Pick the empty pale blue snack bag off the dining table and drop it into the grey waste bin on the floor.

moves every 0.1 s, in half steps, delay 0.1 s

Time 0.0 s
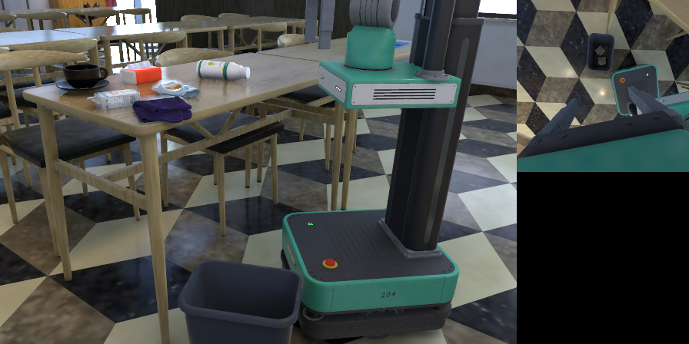C523 R532531504500600500486500599110e578436580

hold
R493502507500502500500
R482504519500504500500
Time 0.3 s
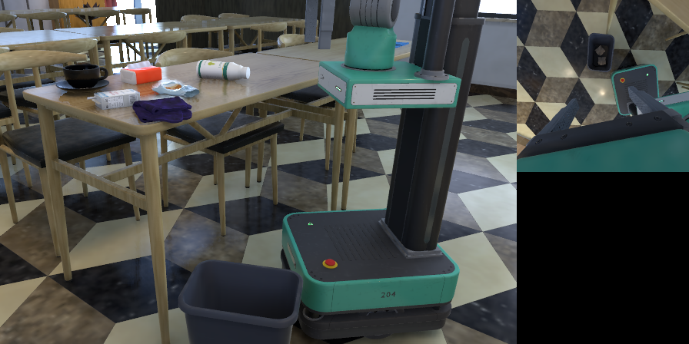C523 R531531504500600500487500599110e578436581

R465508538500508500500
R447512556500512500500
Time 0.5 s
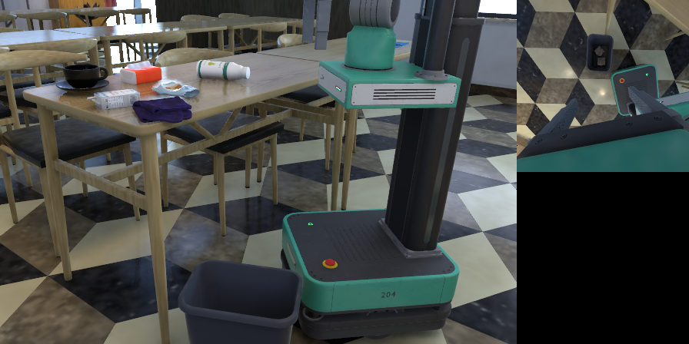C523 R529532507500600500488500599110e578436581

R433516569500518500500
R425518576500518500500
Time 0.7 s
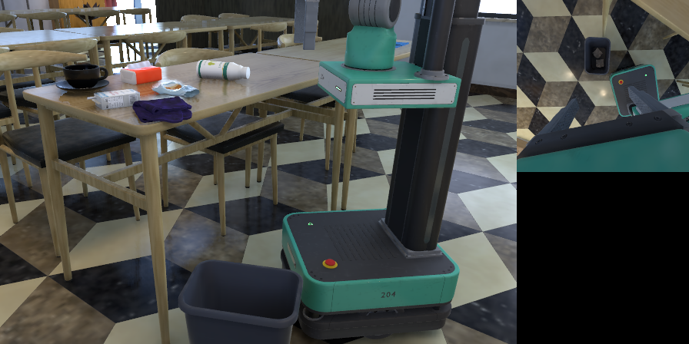C523 R524533513500600500493500600110e578436582

R423518580502520500500
R422518582502520502500
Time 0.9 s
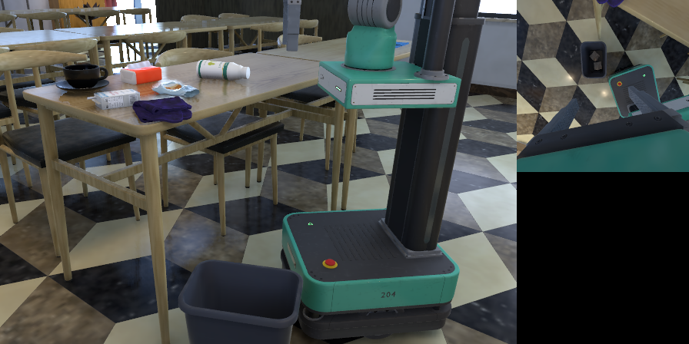C523 R514535522501600499501501600110e577436583

R420518583502520502500
R422518584502518502500
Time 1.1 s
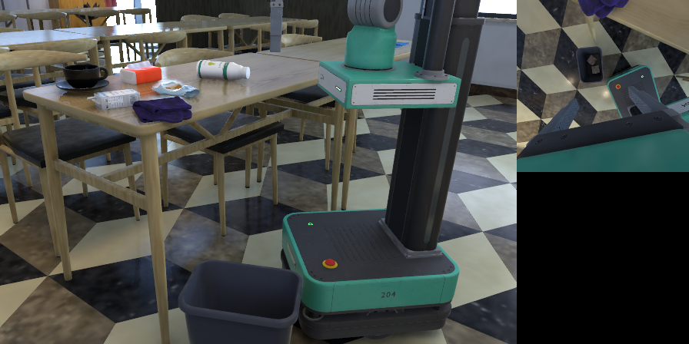C523 R506537531500600499508500600110e576437583

R420518583502520500500
R421518579502520500500
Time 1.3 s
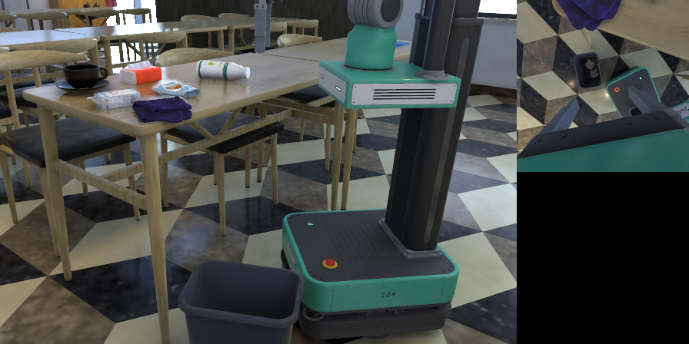C523 R498539539501600500515500599110e573437583

R420518581502520502500
R420520581502518502500
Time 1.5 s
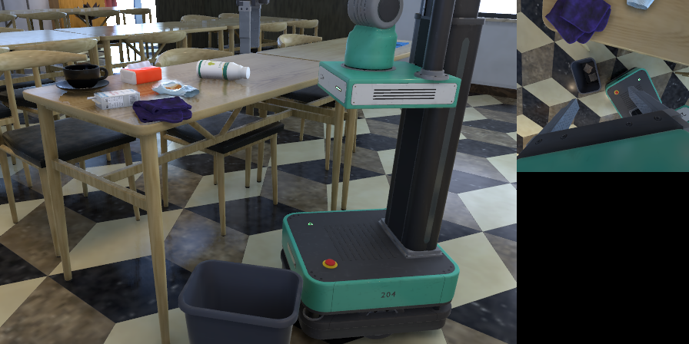C523 R491541547501600500521500598110e569438582

R420520583502520502500
R418518581502520502500
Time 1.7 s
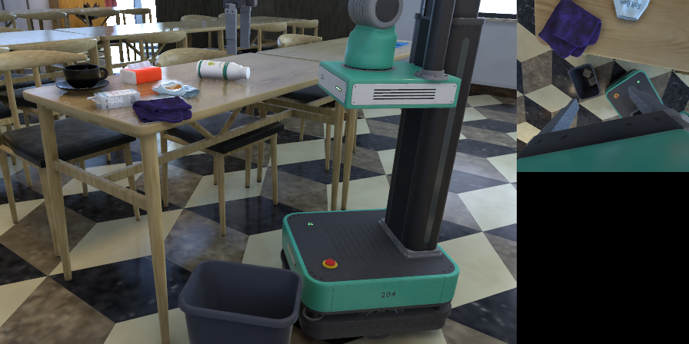C523 R483543555501600500528500596110e564439582

R420518581500520502500
R420518581500518502500
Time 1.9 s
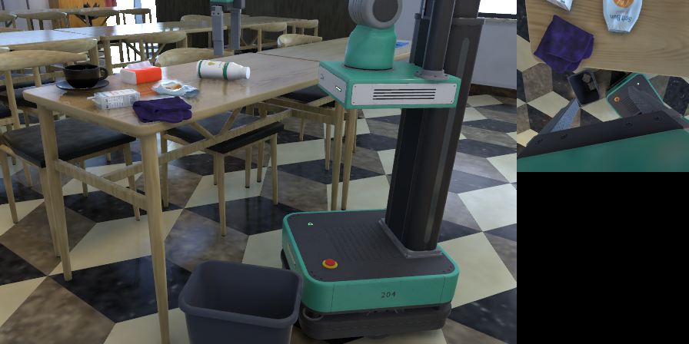C523 R475545563501600499534500594110e558440582

R420518581502518502500
R421518579502520500500
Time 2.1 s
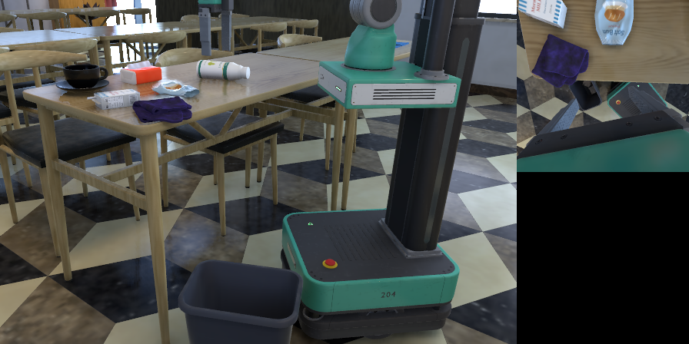C523 R467546572501600499540500592110e552442584

R418520581502520500500
R418524581502520502500
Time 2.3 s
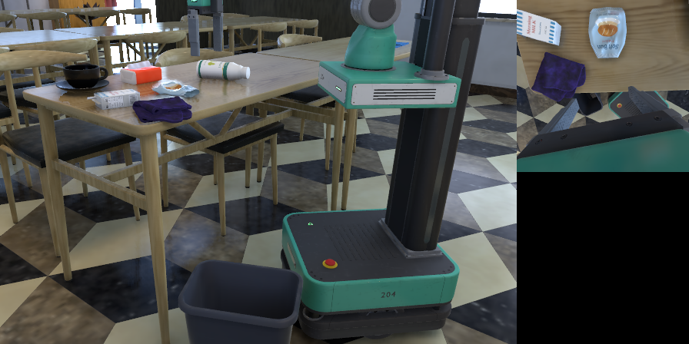C523 R461548578501600499545500589110e549444584

R423528580502518502500
R423532578502520502500
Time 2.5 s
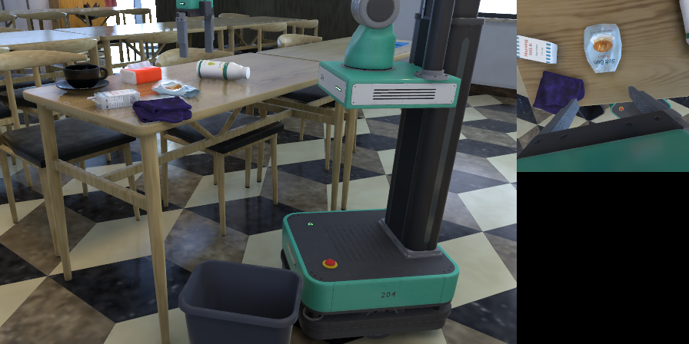C523 R452551588501600500552500585110e538450588

R428540572502518502500
R434546563502518502500
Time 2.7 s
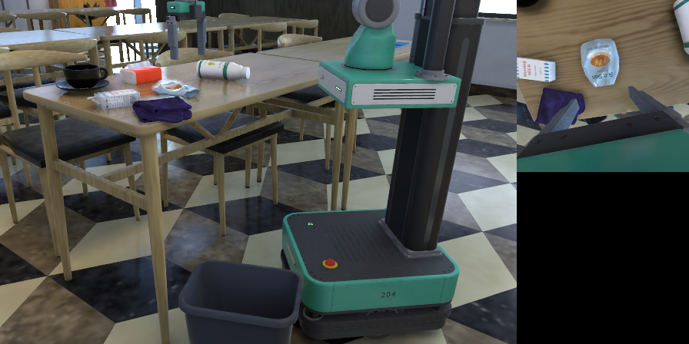C523 R444555596501600500558500582110e531455591

R453546546500514502500
R470544529500512502500
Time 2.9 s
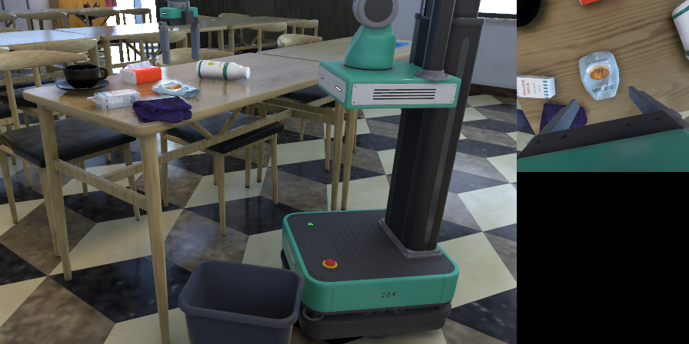C523 R440558600501600500561500579110e528458592

R486530512
hold
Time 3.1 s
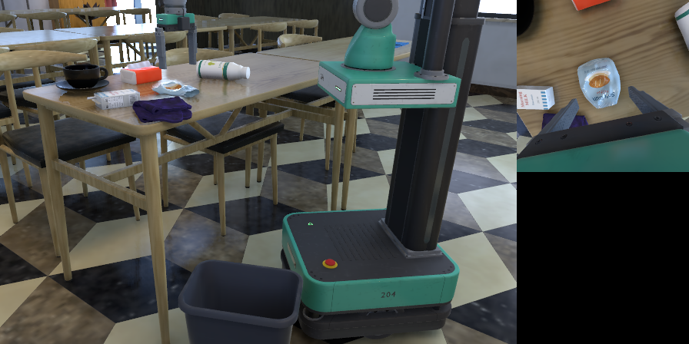C523 R438562603501600499564500577110e525461594

R498504500
hold
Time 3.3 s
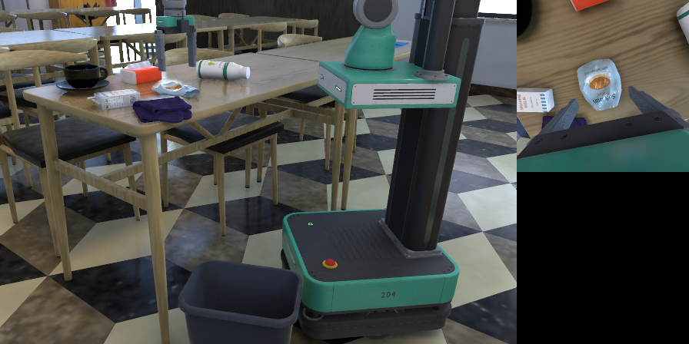C523 R437563603500600500564500577110e524462594

hold
R496514499502498500500
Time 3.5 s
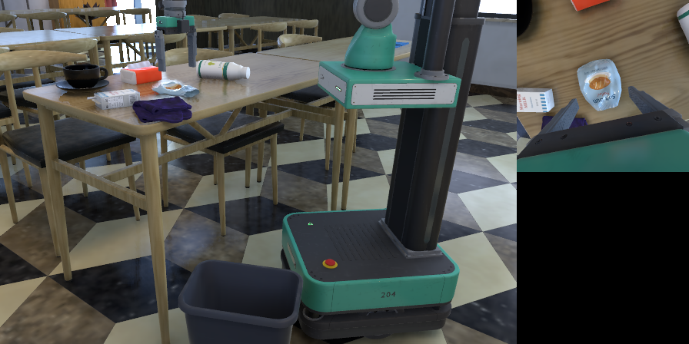C523 R437564603500600500564500577110e524462594

R492530501502496500500
R489554502500492500500
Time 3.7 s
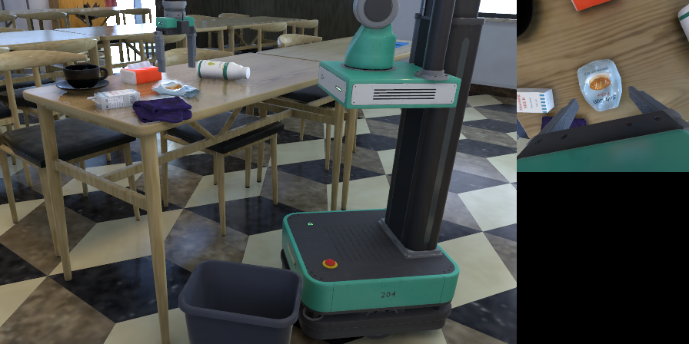C523 R437566602500600500563500577110e523464594

R489562502500490500500
R494564501500492500500
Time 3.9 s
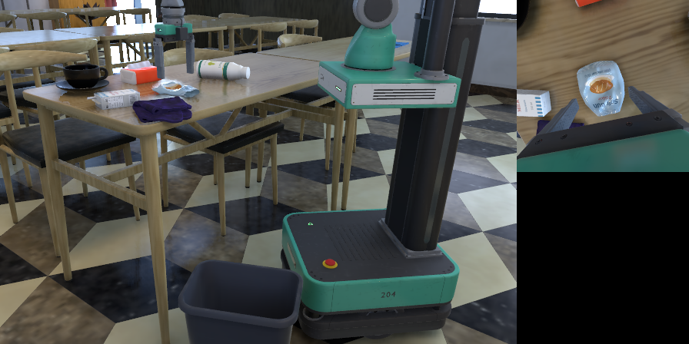C523 R436573603500600500560500580110e520467594

R494550499
R498540502
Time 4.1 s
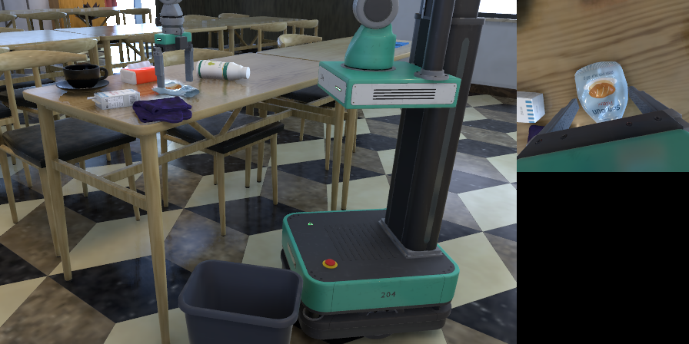C523 R435578603500600500559500581110e518470594

R500530502
R500518500
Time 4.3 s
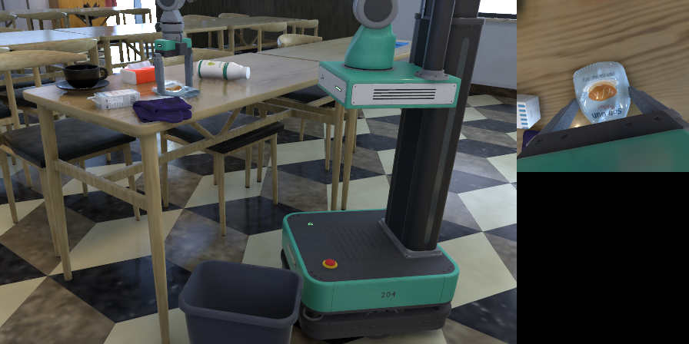C523 R435581603500600500559500581110e518471594

hold
hold
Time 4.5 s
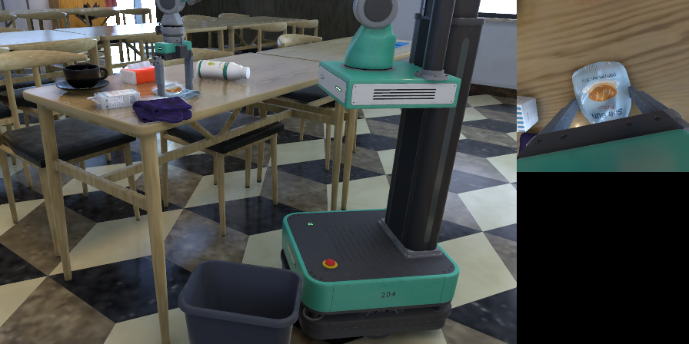C523 R435582603500600500559500581110e517472594

R500498500500500500490
R500500500500500500490
R500500500500500500490
hold
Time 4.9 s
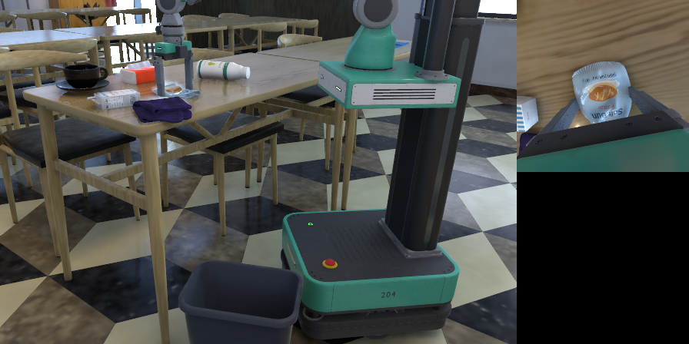C523 R435582603500600500559500581110e517472594

hold
R500500500500500500490
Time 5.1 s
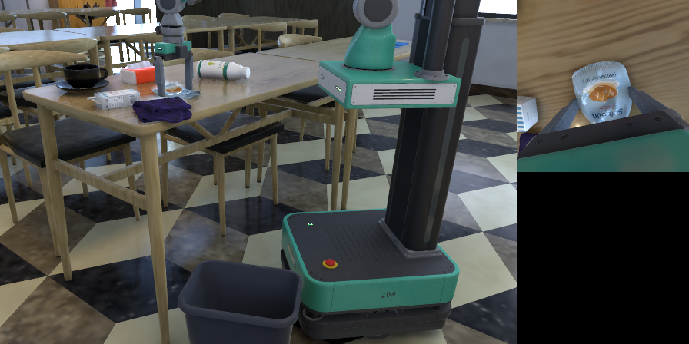C523 R435582603500600500559500581100e517472594

R500500500500500500490
R500500500500500500490
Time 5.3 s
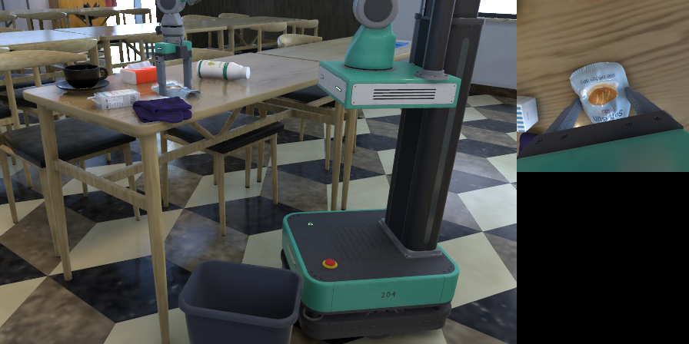C523 R435582603500600500559500581095e517472594

R500500500500500500490
R500500500500500500490
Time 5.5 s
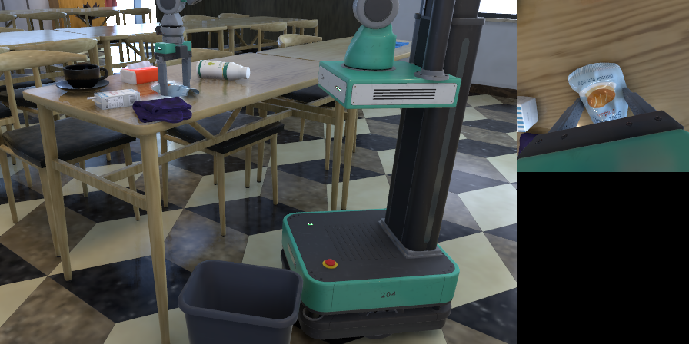C523 R435582603500600500559500581081e517472594

R500500500500500500490
R500500500500500500490
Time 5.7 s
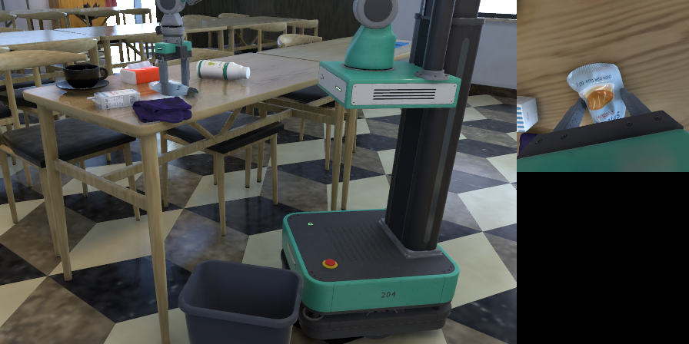C523 R435582603500600500559500581071e517472594

R500500500500500500490
R500500500500500500490
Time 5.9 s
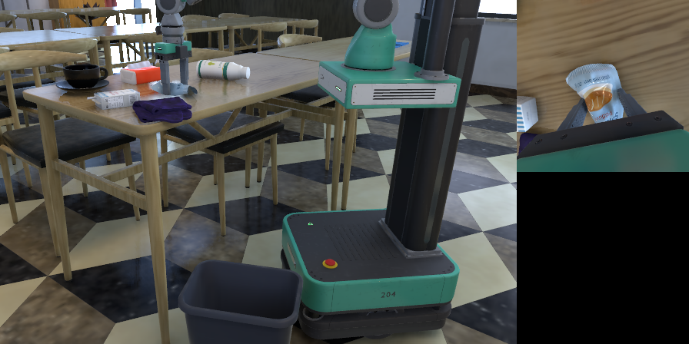C523 R435582603500600500559500581061e517472594

R500500500500500500490
R502500500500500500490
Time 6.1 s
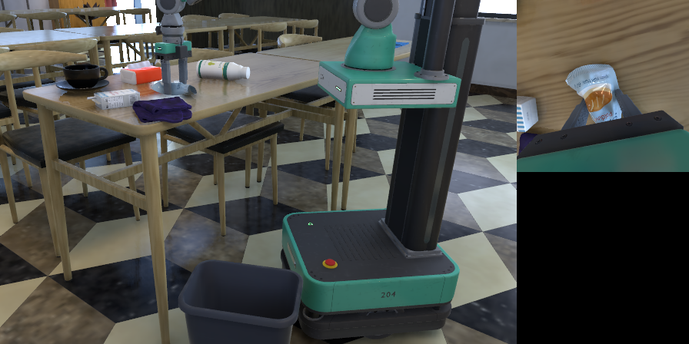C523 R435582603500600500559500581051e517472594

R502500500500500500490
R500500500500500500490
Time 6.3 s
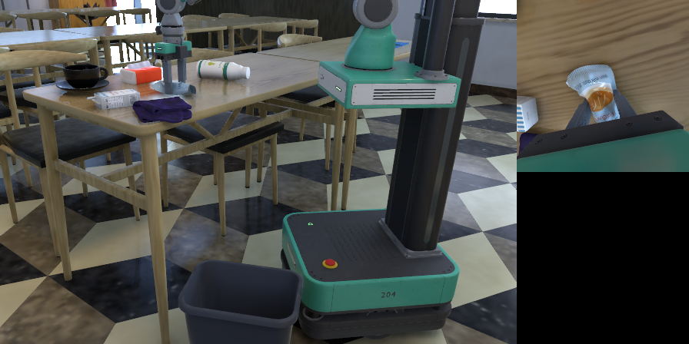C523 R435582603500600500559500581041e518471594

R500500500500500500490
R500500500500500500490
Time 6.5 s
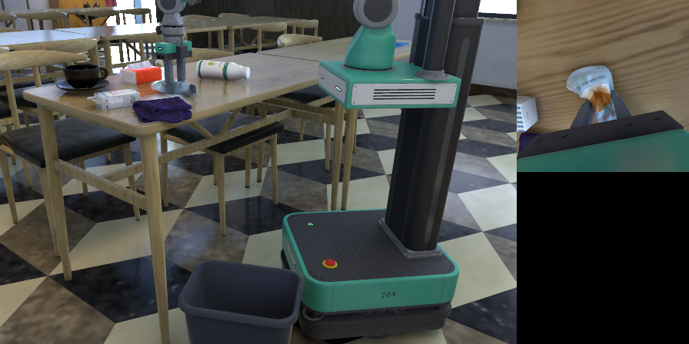C523 R435582603500600500559500581031e517471594

R500500500500500500490
R500500500500500500490
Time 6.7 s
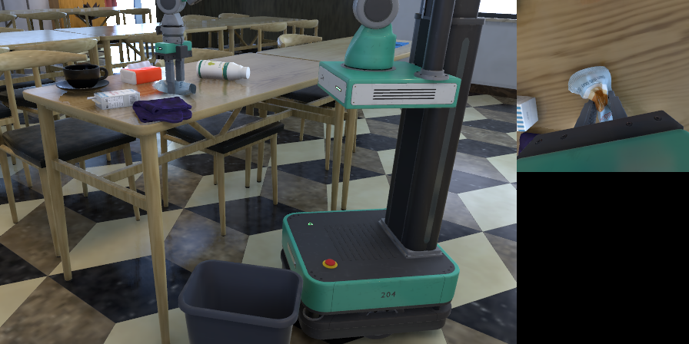C523 R435582603500600500559500581021e518471594

R500500500500500500490
R500500500500500500492
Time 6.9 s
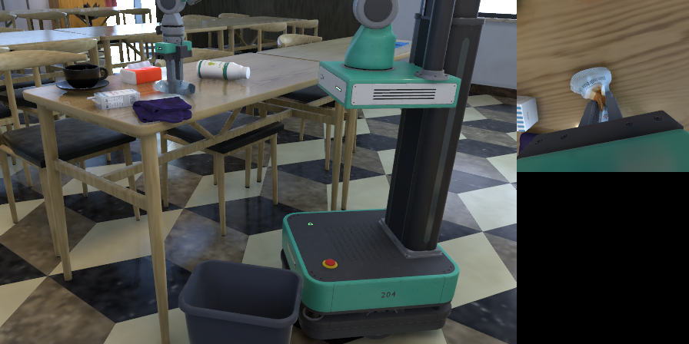C523 R435582603500600500559500581012e518471594

R500502500500500500494
hold
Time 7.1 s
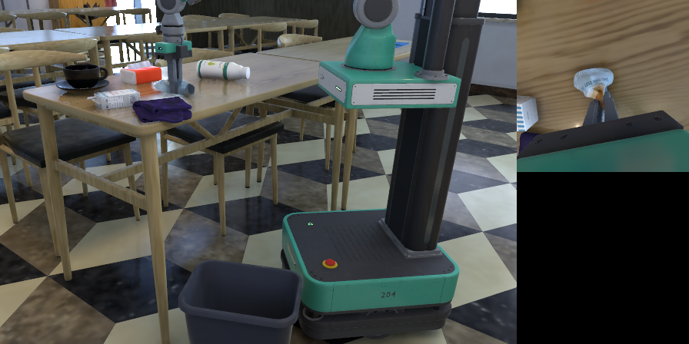C523 R435582603500600500559500581007e518471594

hold
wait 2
R500484500
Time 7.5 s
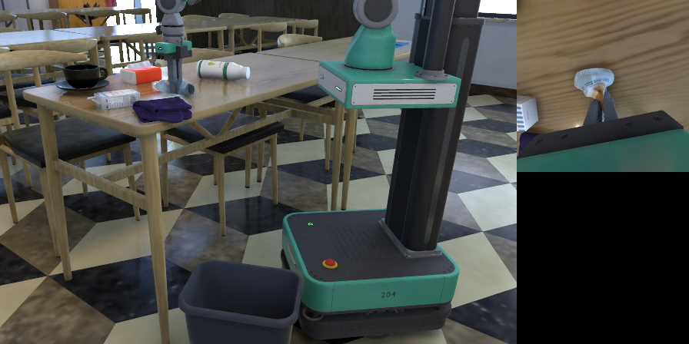C523 R435582603500600500559500581007e518471594

R500464500
R498432500
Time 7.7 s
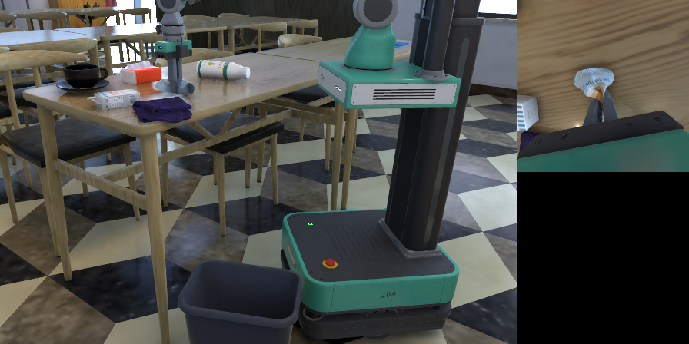C523 R435579603500600500559500581007e519470594

R500414498
R509408485
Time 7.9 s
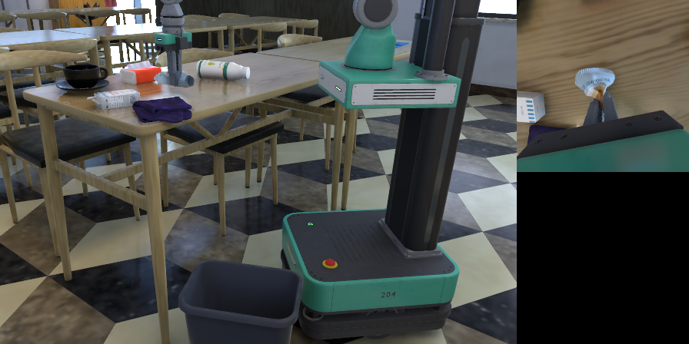C523 R435571603499600500559500581007e521466594

R517418471
R521446463
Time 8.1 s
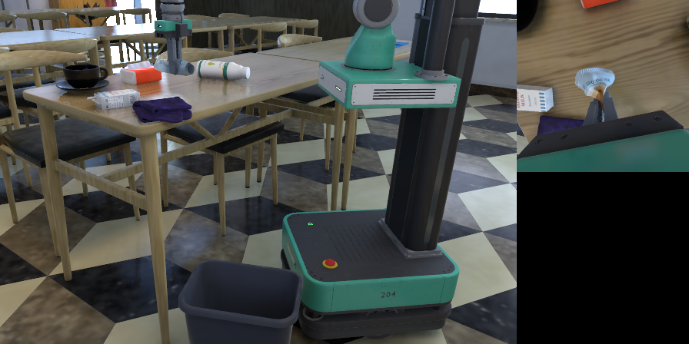C523 R437562600499600500559500580007e524462592

R519474465
R514494478
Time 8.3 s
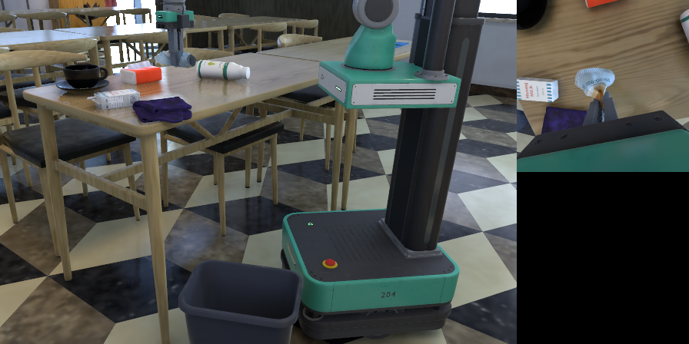C523 R438559597499600500559500581007e526460592

hold
hold
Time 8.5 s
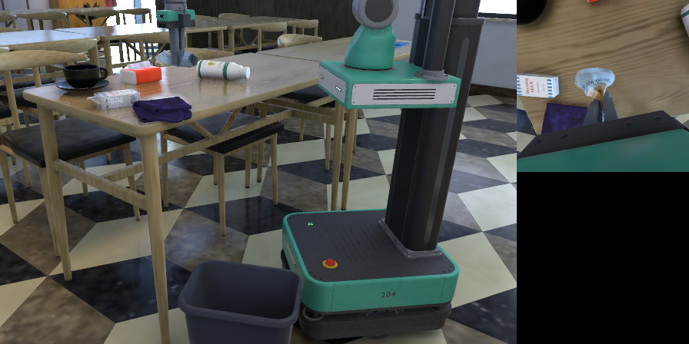C523 R439559595499600500559500581007e527459590

hold
hold
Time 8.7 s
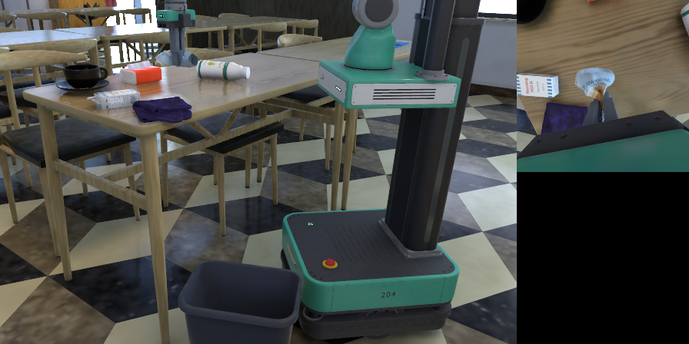C523 R439559595500600500559500581007e527459591

hold
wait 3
R509500485500498500500
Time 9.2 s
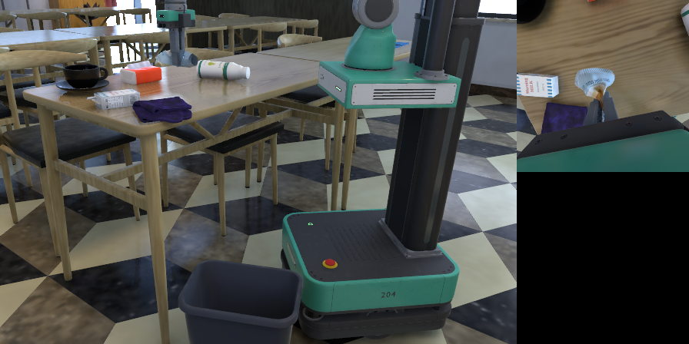C523 R439559595500600500559500581007e527459591

R518500467
R533500441500498500500
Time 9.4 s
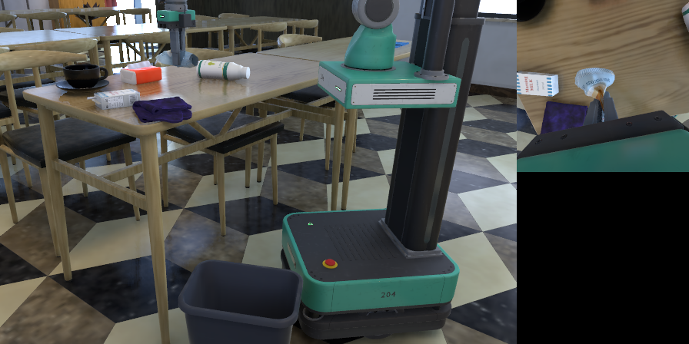C523 R441559592500600500559500581007e528458589

R544498425500498500500
R553500410500496500500
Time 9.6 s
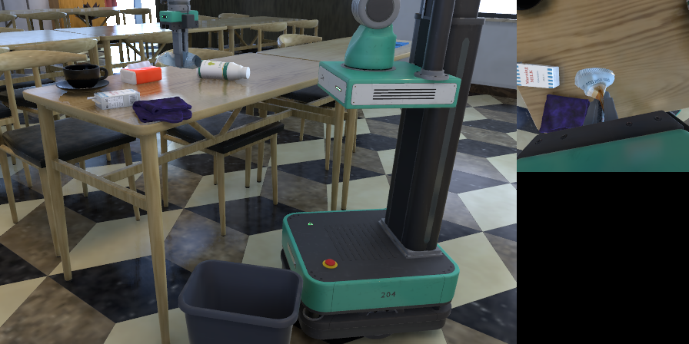C523 R444559587500600500558500581007e530457588

R556498402500494500500
R559500399
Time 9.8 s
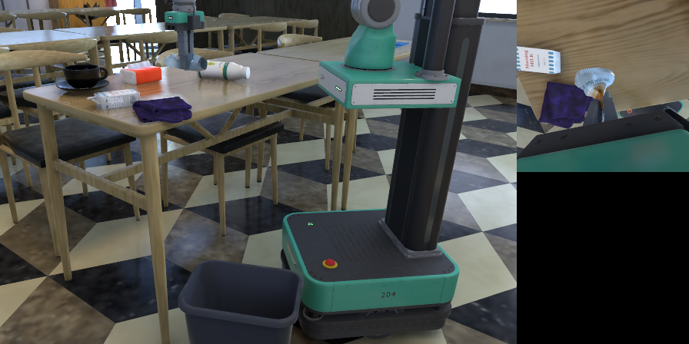C523 R451559575499600501557500582007e536452583

R559500399500496498500
R559500399498496498500
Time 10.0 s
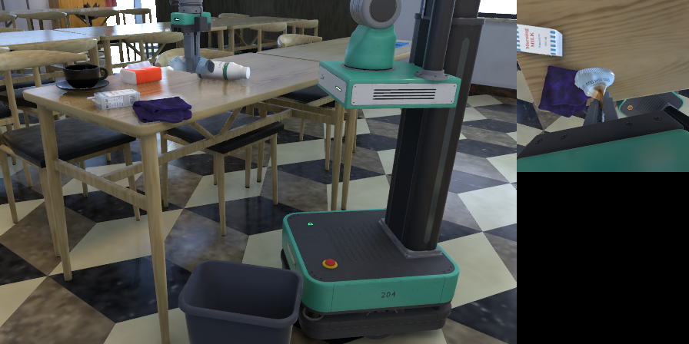C523 R457559565499600501556500583007e539450580

R559500397498496498500
R559502399498496500500
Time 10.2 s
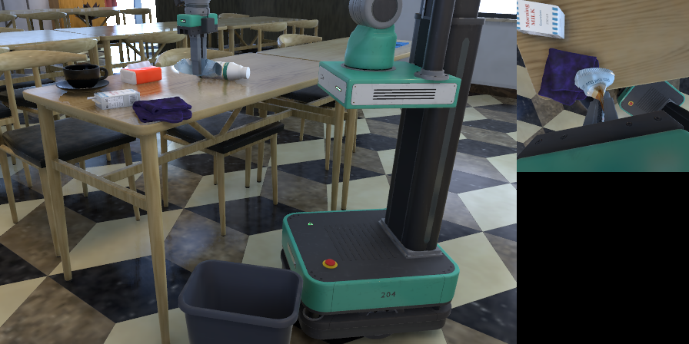C523 R461559558500600501555500584007e541449578

R559504399500494500500
R556514400
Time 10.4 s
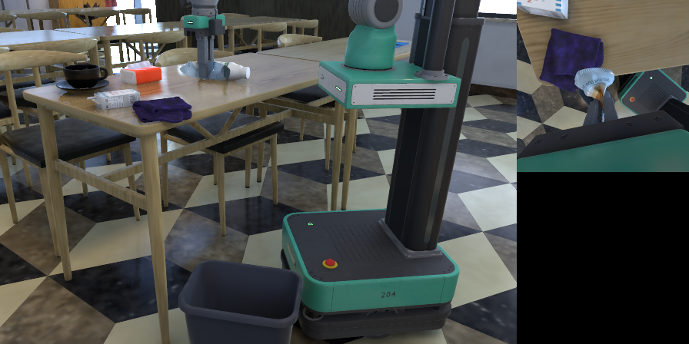C523 R468559545499600501553499585007e546448574

R554524400498496498500
R555542406498496498500
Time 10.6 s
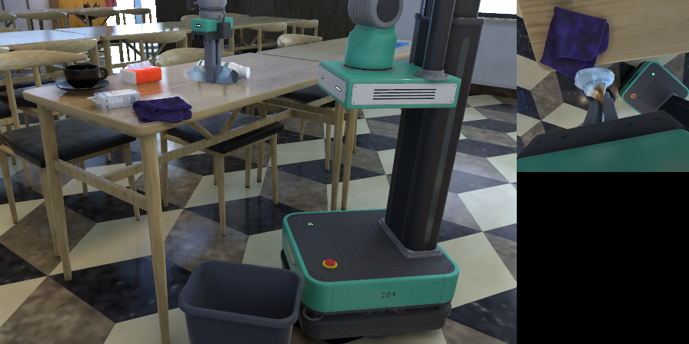C523 R472560537499600501552499585007e546448572

R552556414498494500500
R544572425
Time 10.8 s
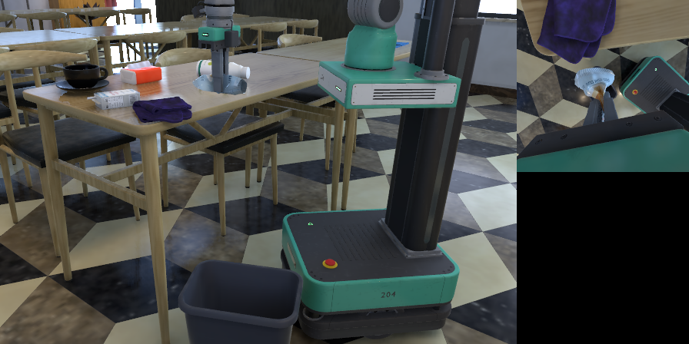C523 R478565528500600501551499586007e547449568

R536584435498496500500
R530598448498496500500
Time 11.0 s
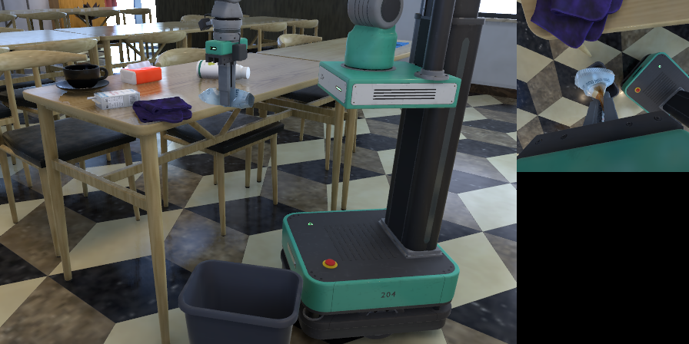C523 R483575519500600501550499587007e545452562

R524606458498494500500
R517610471
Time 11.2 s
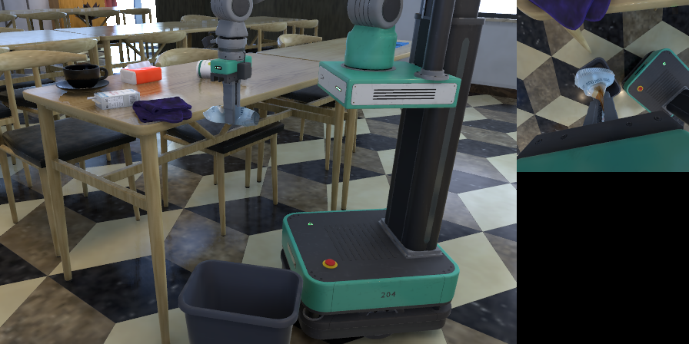C523 R485585515500600501548499588007e542457557

R512614478498496500500
R509614481498496502500
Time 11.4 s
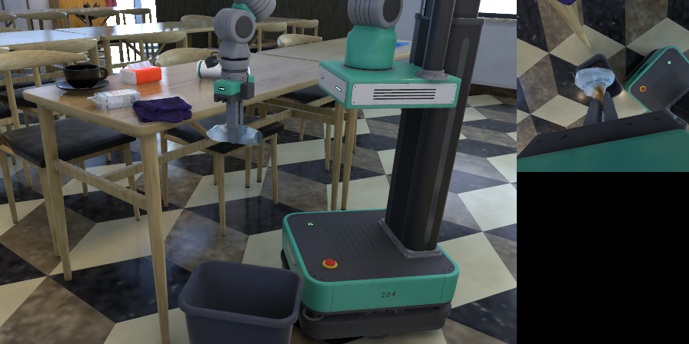C523 R487596512501600501547499588007e538463553

R509616481498494502500
R509614483
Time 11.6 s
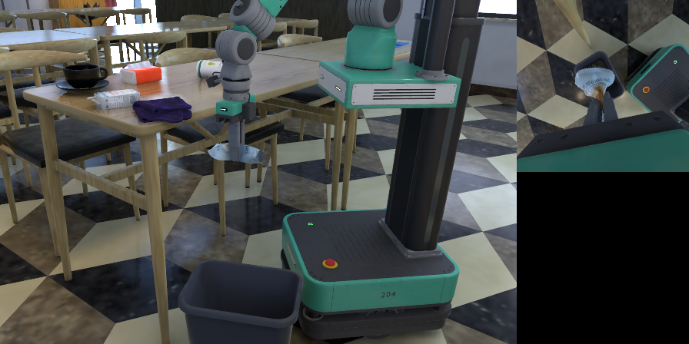C523 R488608510501600501546499589007e535470549

R507614483500496502500
R509618483500496502500
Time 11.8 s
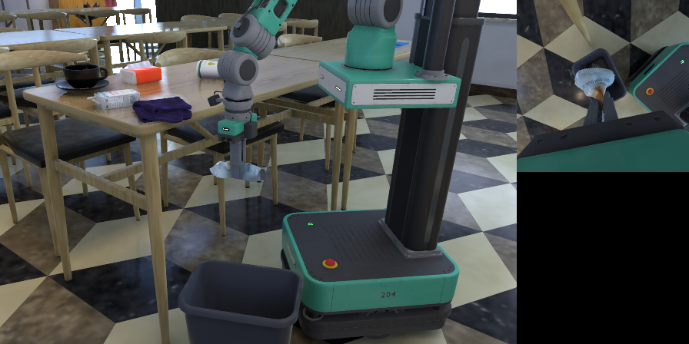C523 R489619508501600501545499590007e532478545

R507616483498494502500
R507616485
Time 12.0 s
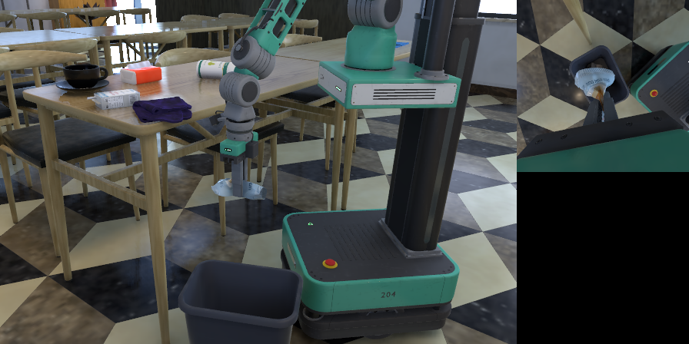C523 R490631506501600501543499590007e530487541

R507614485498496502500e481594472
R506616487500496502500e483598472
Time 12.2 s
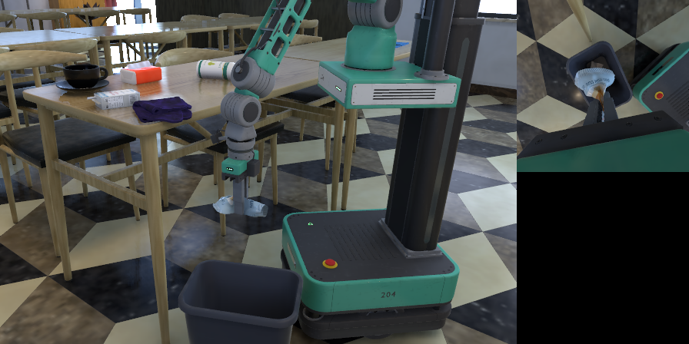C523 R491640505501600501542499591007e529491540

R504618489500494502500
R501618492
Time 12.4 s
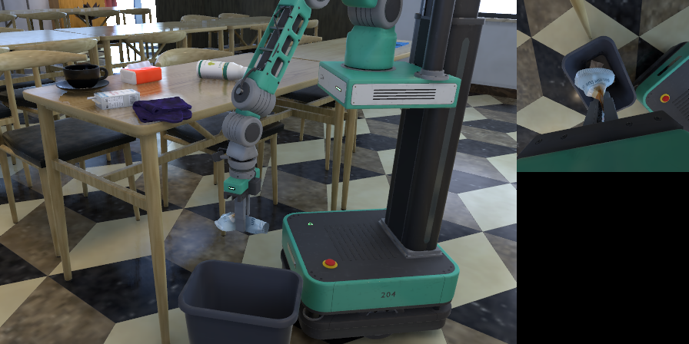C523 R492654504501600501540499591007e527507536

R501616492
R501610496
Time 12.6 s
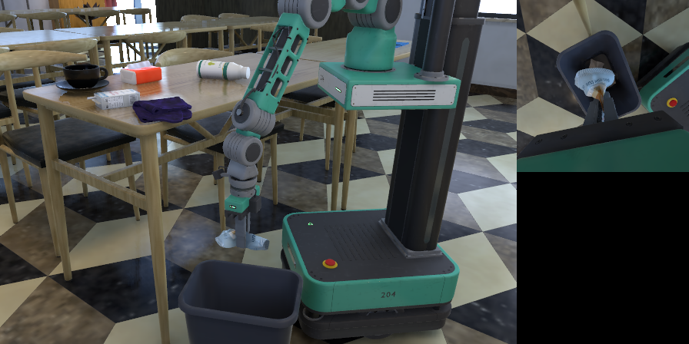C523 R492666503501600501540499592007e527518535

R500602498498498502500
R498580500
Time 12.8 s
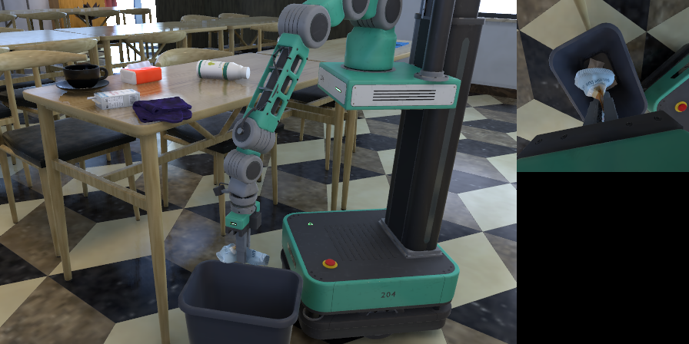C523 R493676502501600501539499592007e528529536

R498556500
R496528499
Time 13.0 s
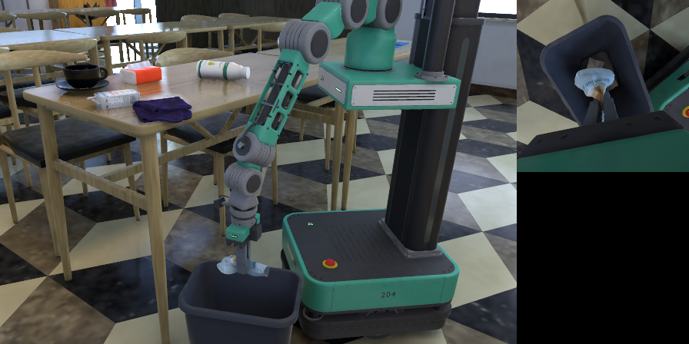C523 R493682502501600501539499592007e529536537

hold
hold
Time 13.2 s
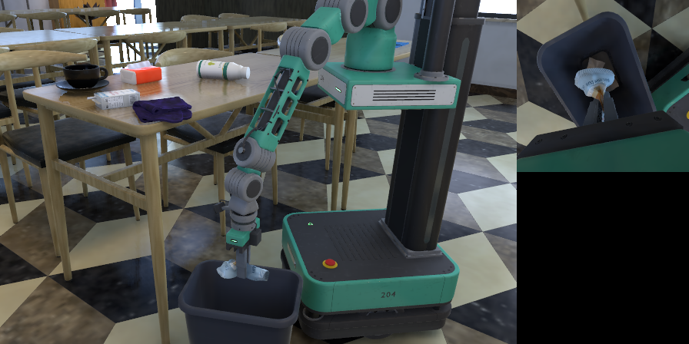C523 R493684502500600501539499592007e529537537

hold
hold
hold
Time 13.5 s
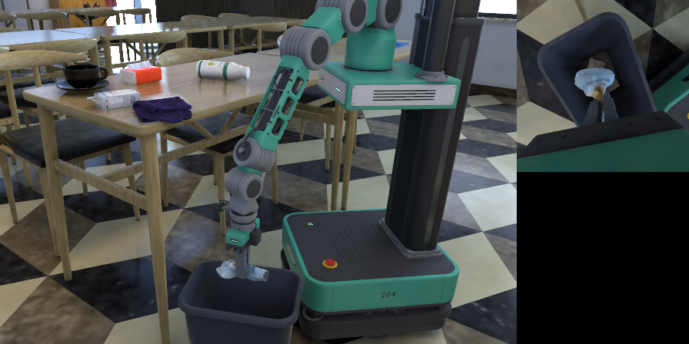C523 R492684502500600500539500592007e529537537

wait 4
R500500500500500500540
R500498500500500500540
R500498500500500500540
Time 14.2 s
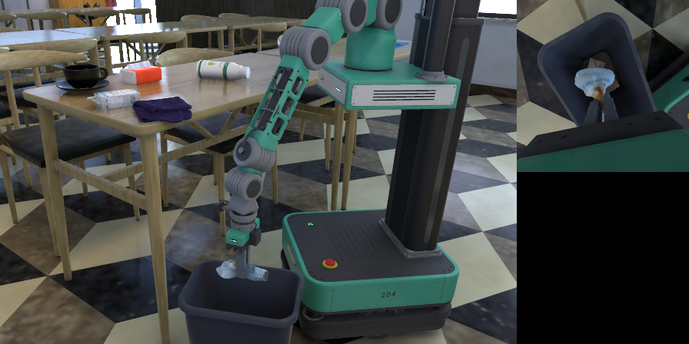C523 R492683502500600500539500592010e529537537

R500496500500500500540
R500494500500500500540
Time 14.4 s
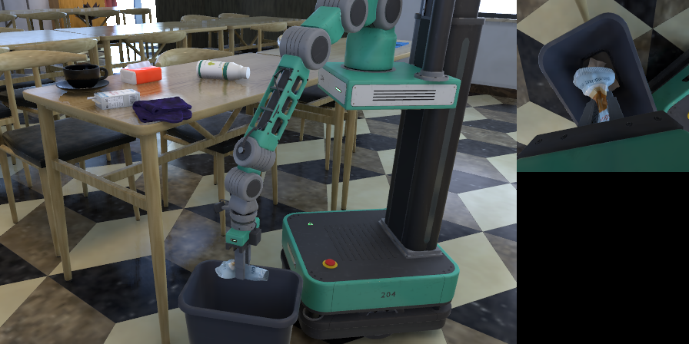C523 R492683502500600500539500592028e529537537

R500490500500500500540
R500480500500500500540
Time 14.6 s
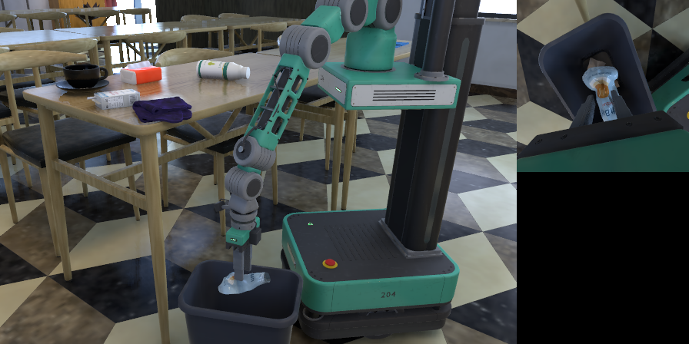C523 R492682502500600500539500592046e529536537

R500466500500500500540
R500442500500500500540
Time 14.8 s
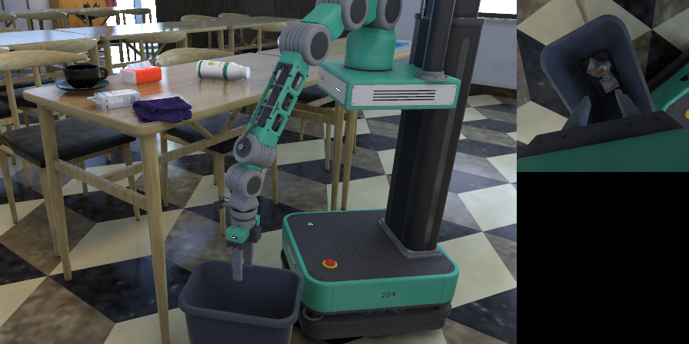C523 R492679502500600500539500592064e528532536

R500424500500500498540
R498404498500500500537
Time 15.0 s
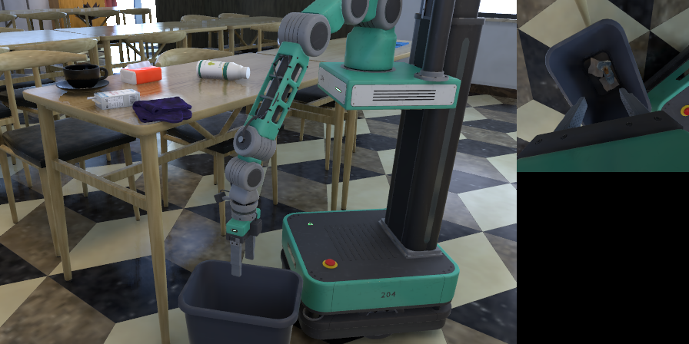C523 R492674502500600500539500592077e528529536

R500400500
R500398500
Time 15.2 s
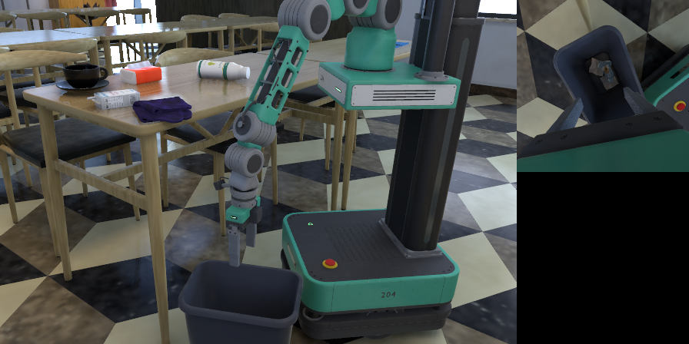C523 R492662502499600499539501592100e527514535

R500410502
R502430502
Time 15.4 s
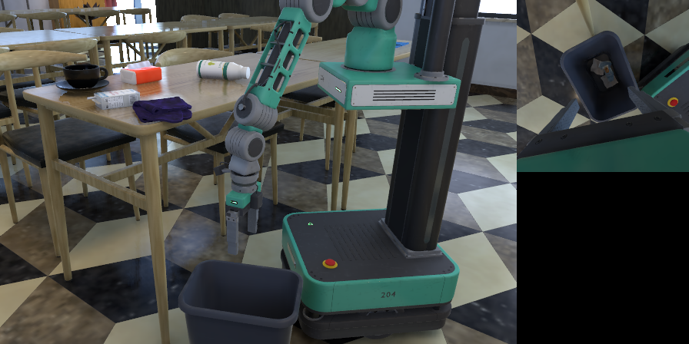C523 R492655502499600499539501592110e528509536

R502452502
R500476500
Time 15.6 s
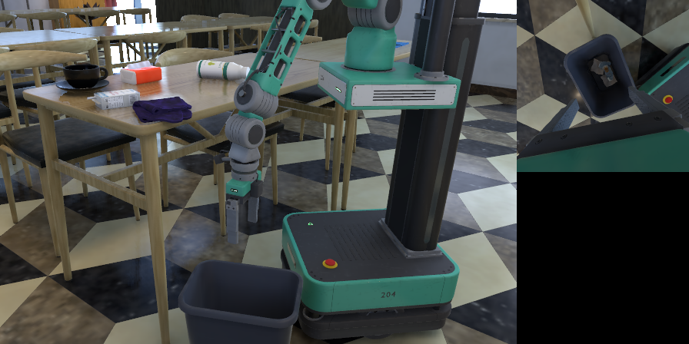C523 R493648502499600500539501592110e528502536

hold
hold
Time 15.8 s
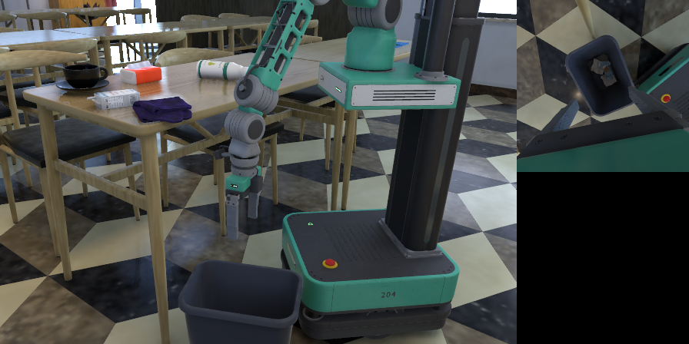C523 R492646502500600500539500592110e529499537

hold
hold
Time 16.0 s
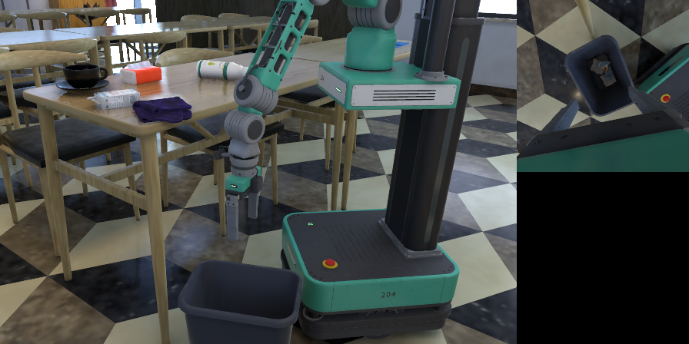C523 R492646502500600500539500592110e529499537

hold
hold
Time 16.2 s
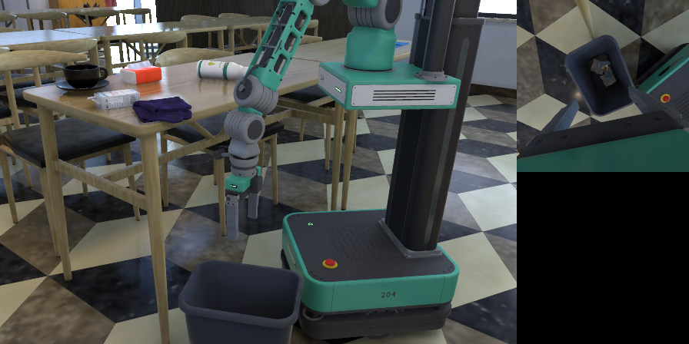C523 R492646502500600500539500592110e529499537

hold
hold
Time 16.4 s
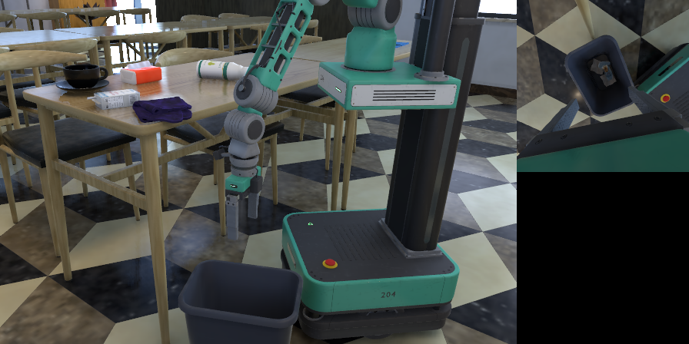C523 R492646502500600500539500592110e529499537

hold
hold
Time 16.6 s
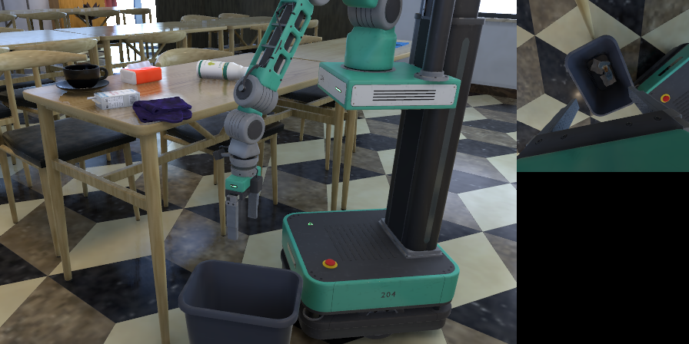C523 R492646502500600500539500592110e529499537

done
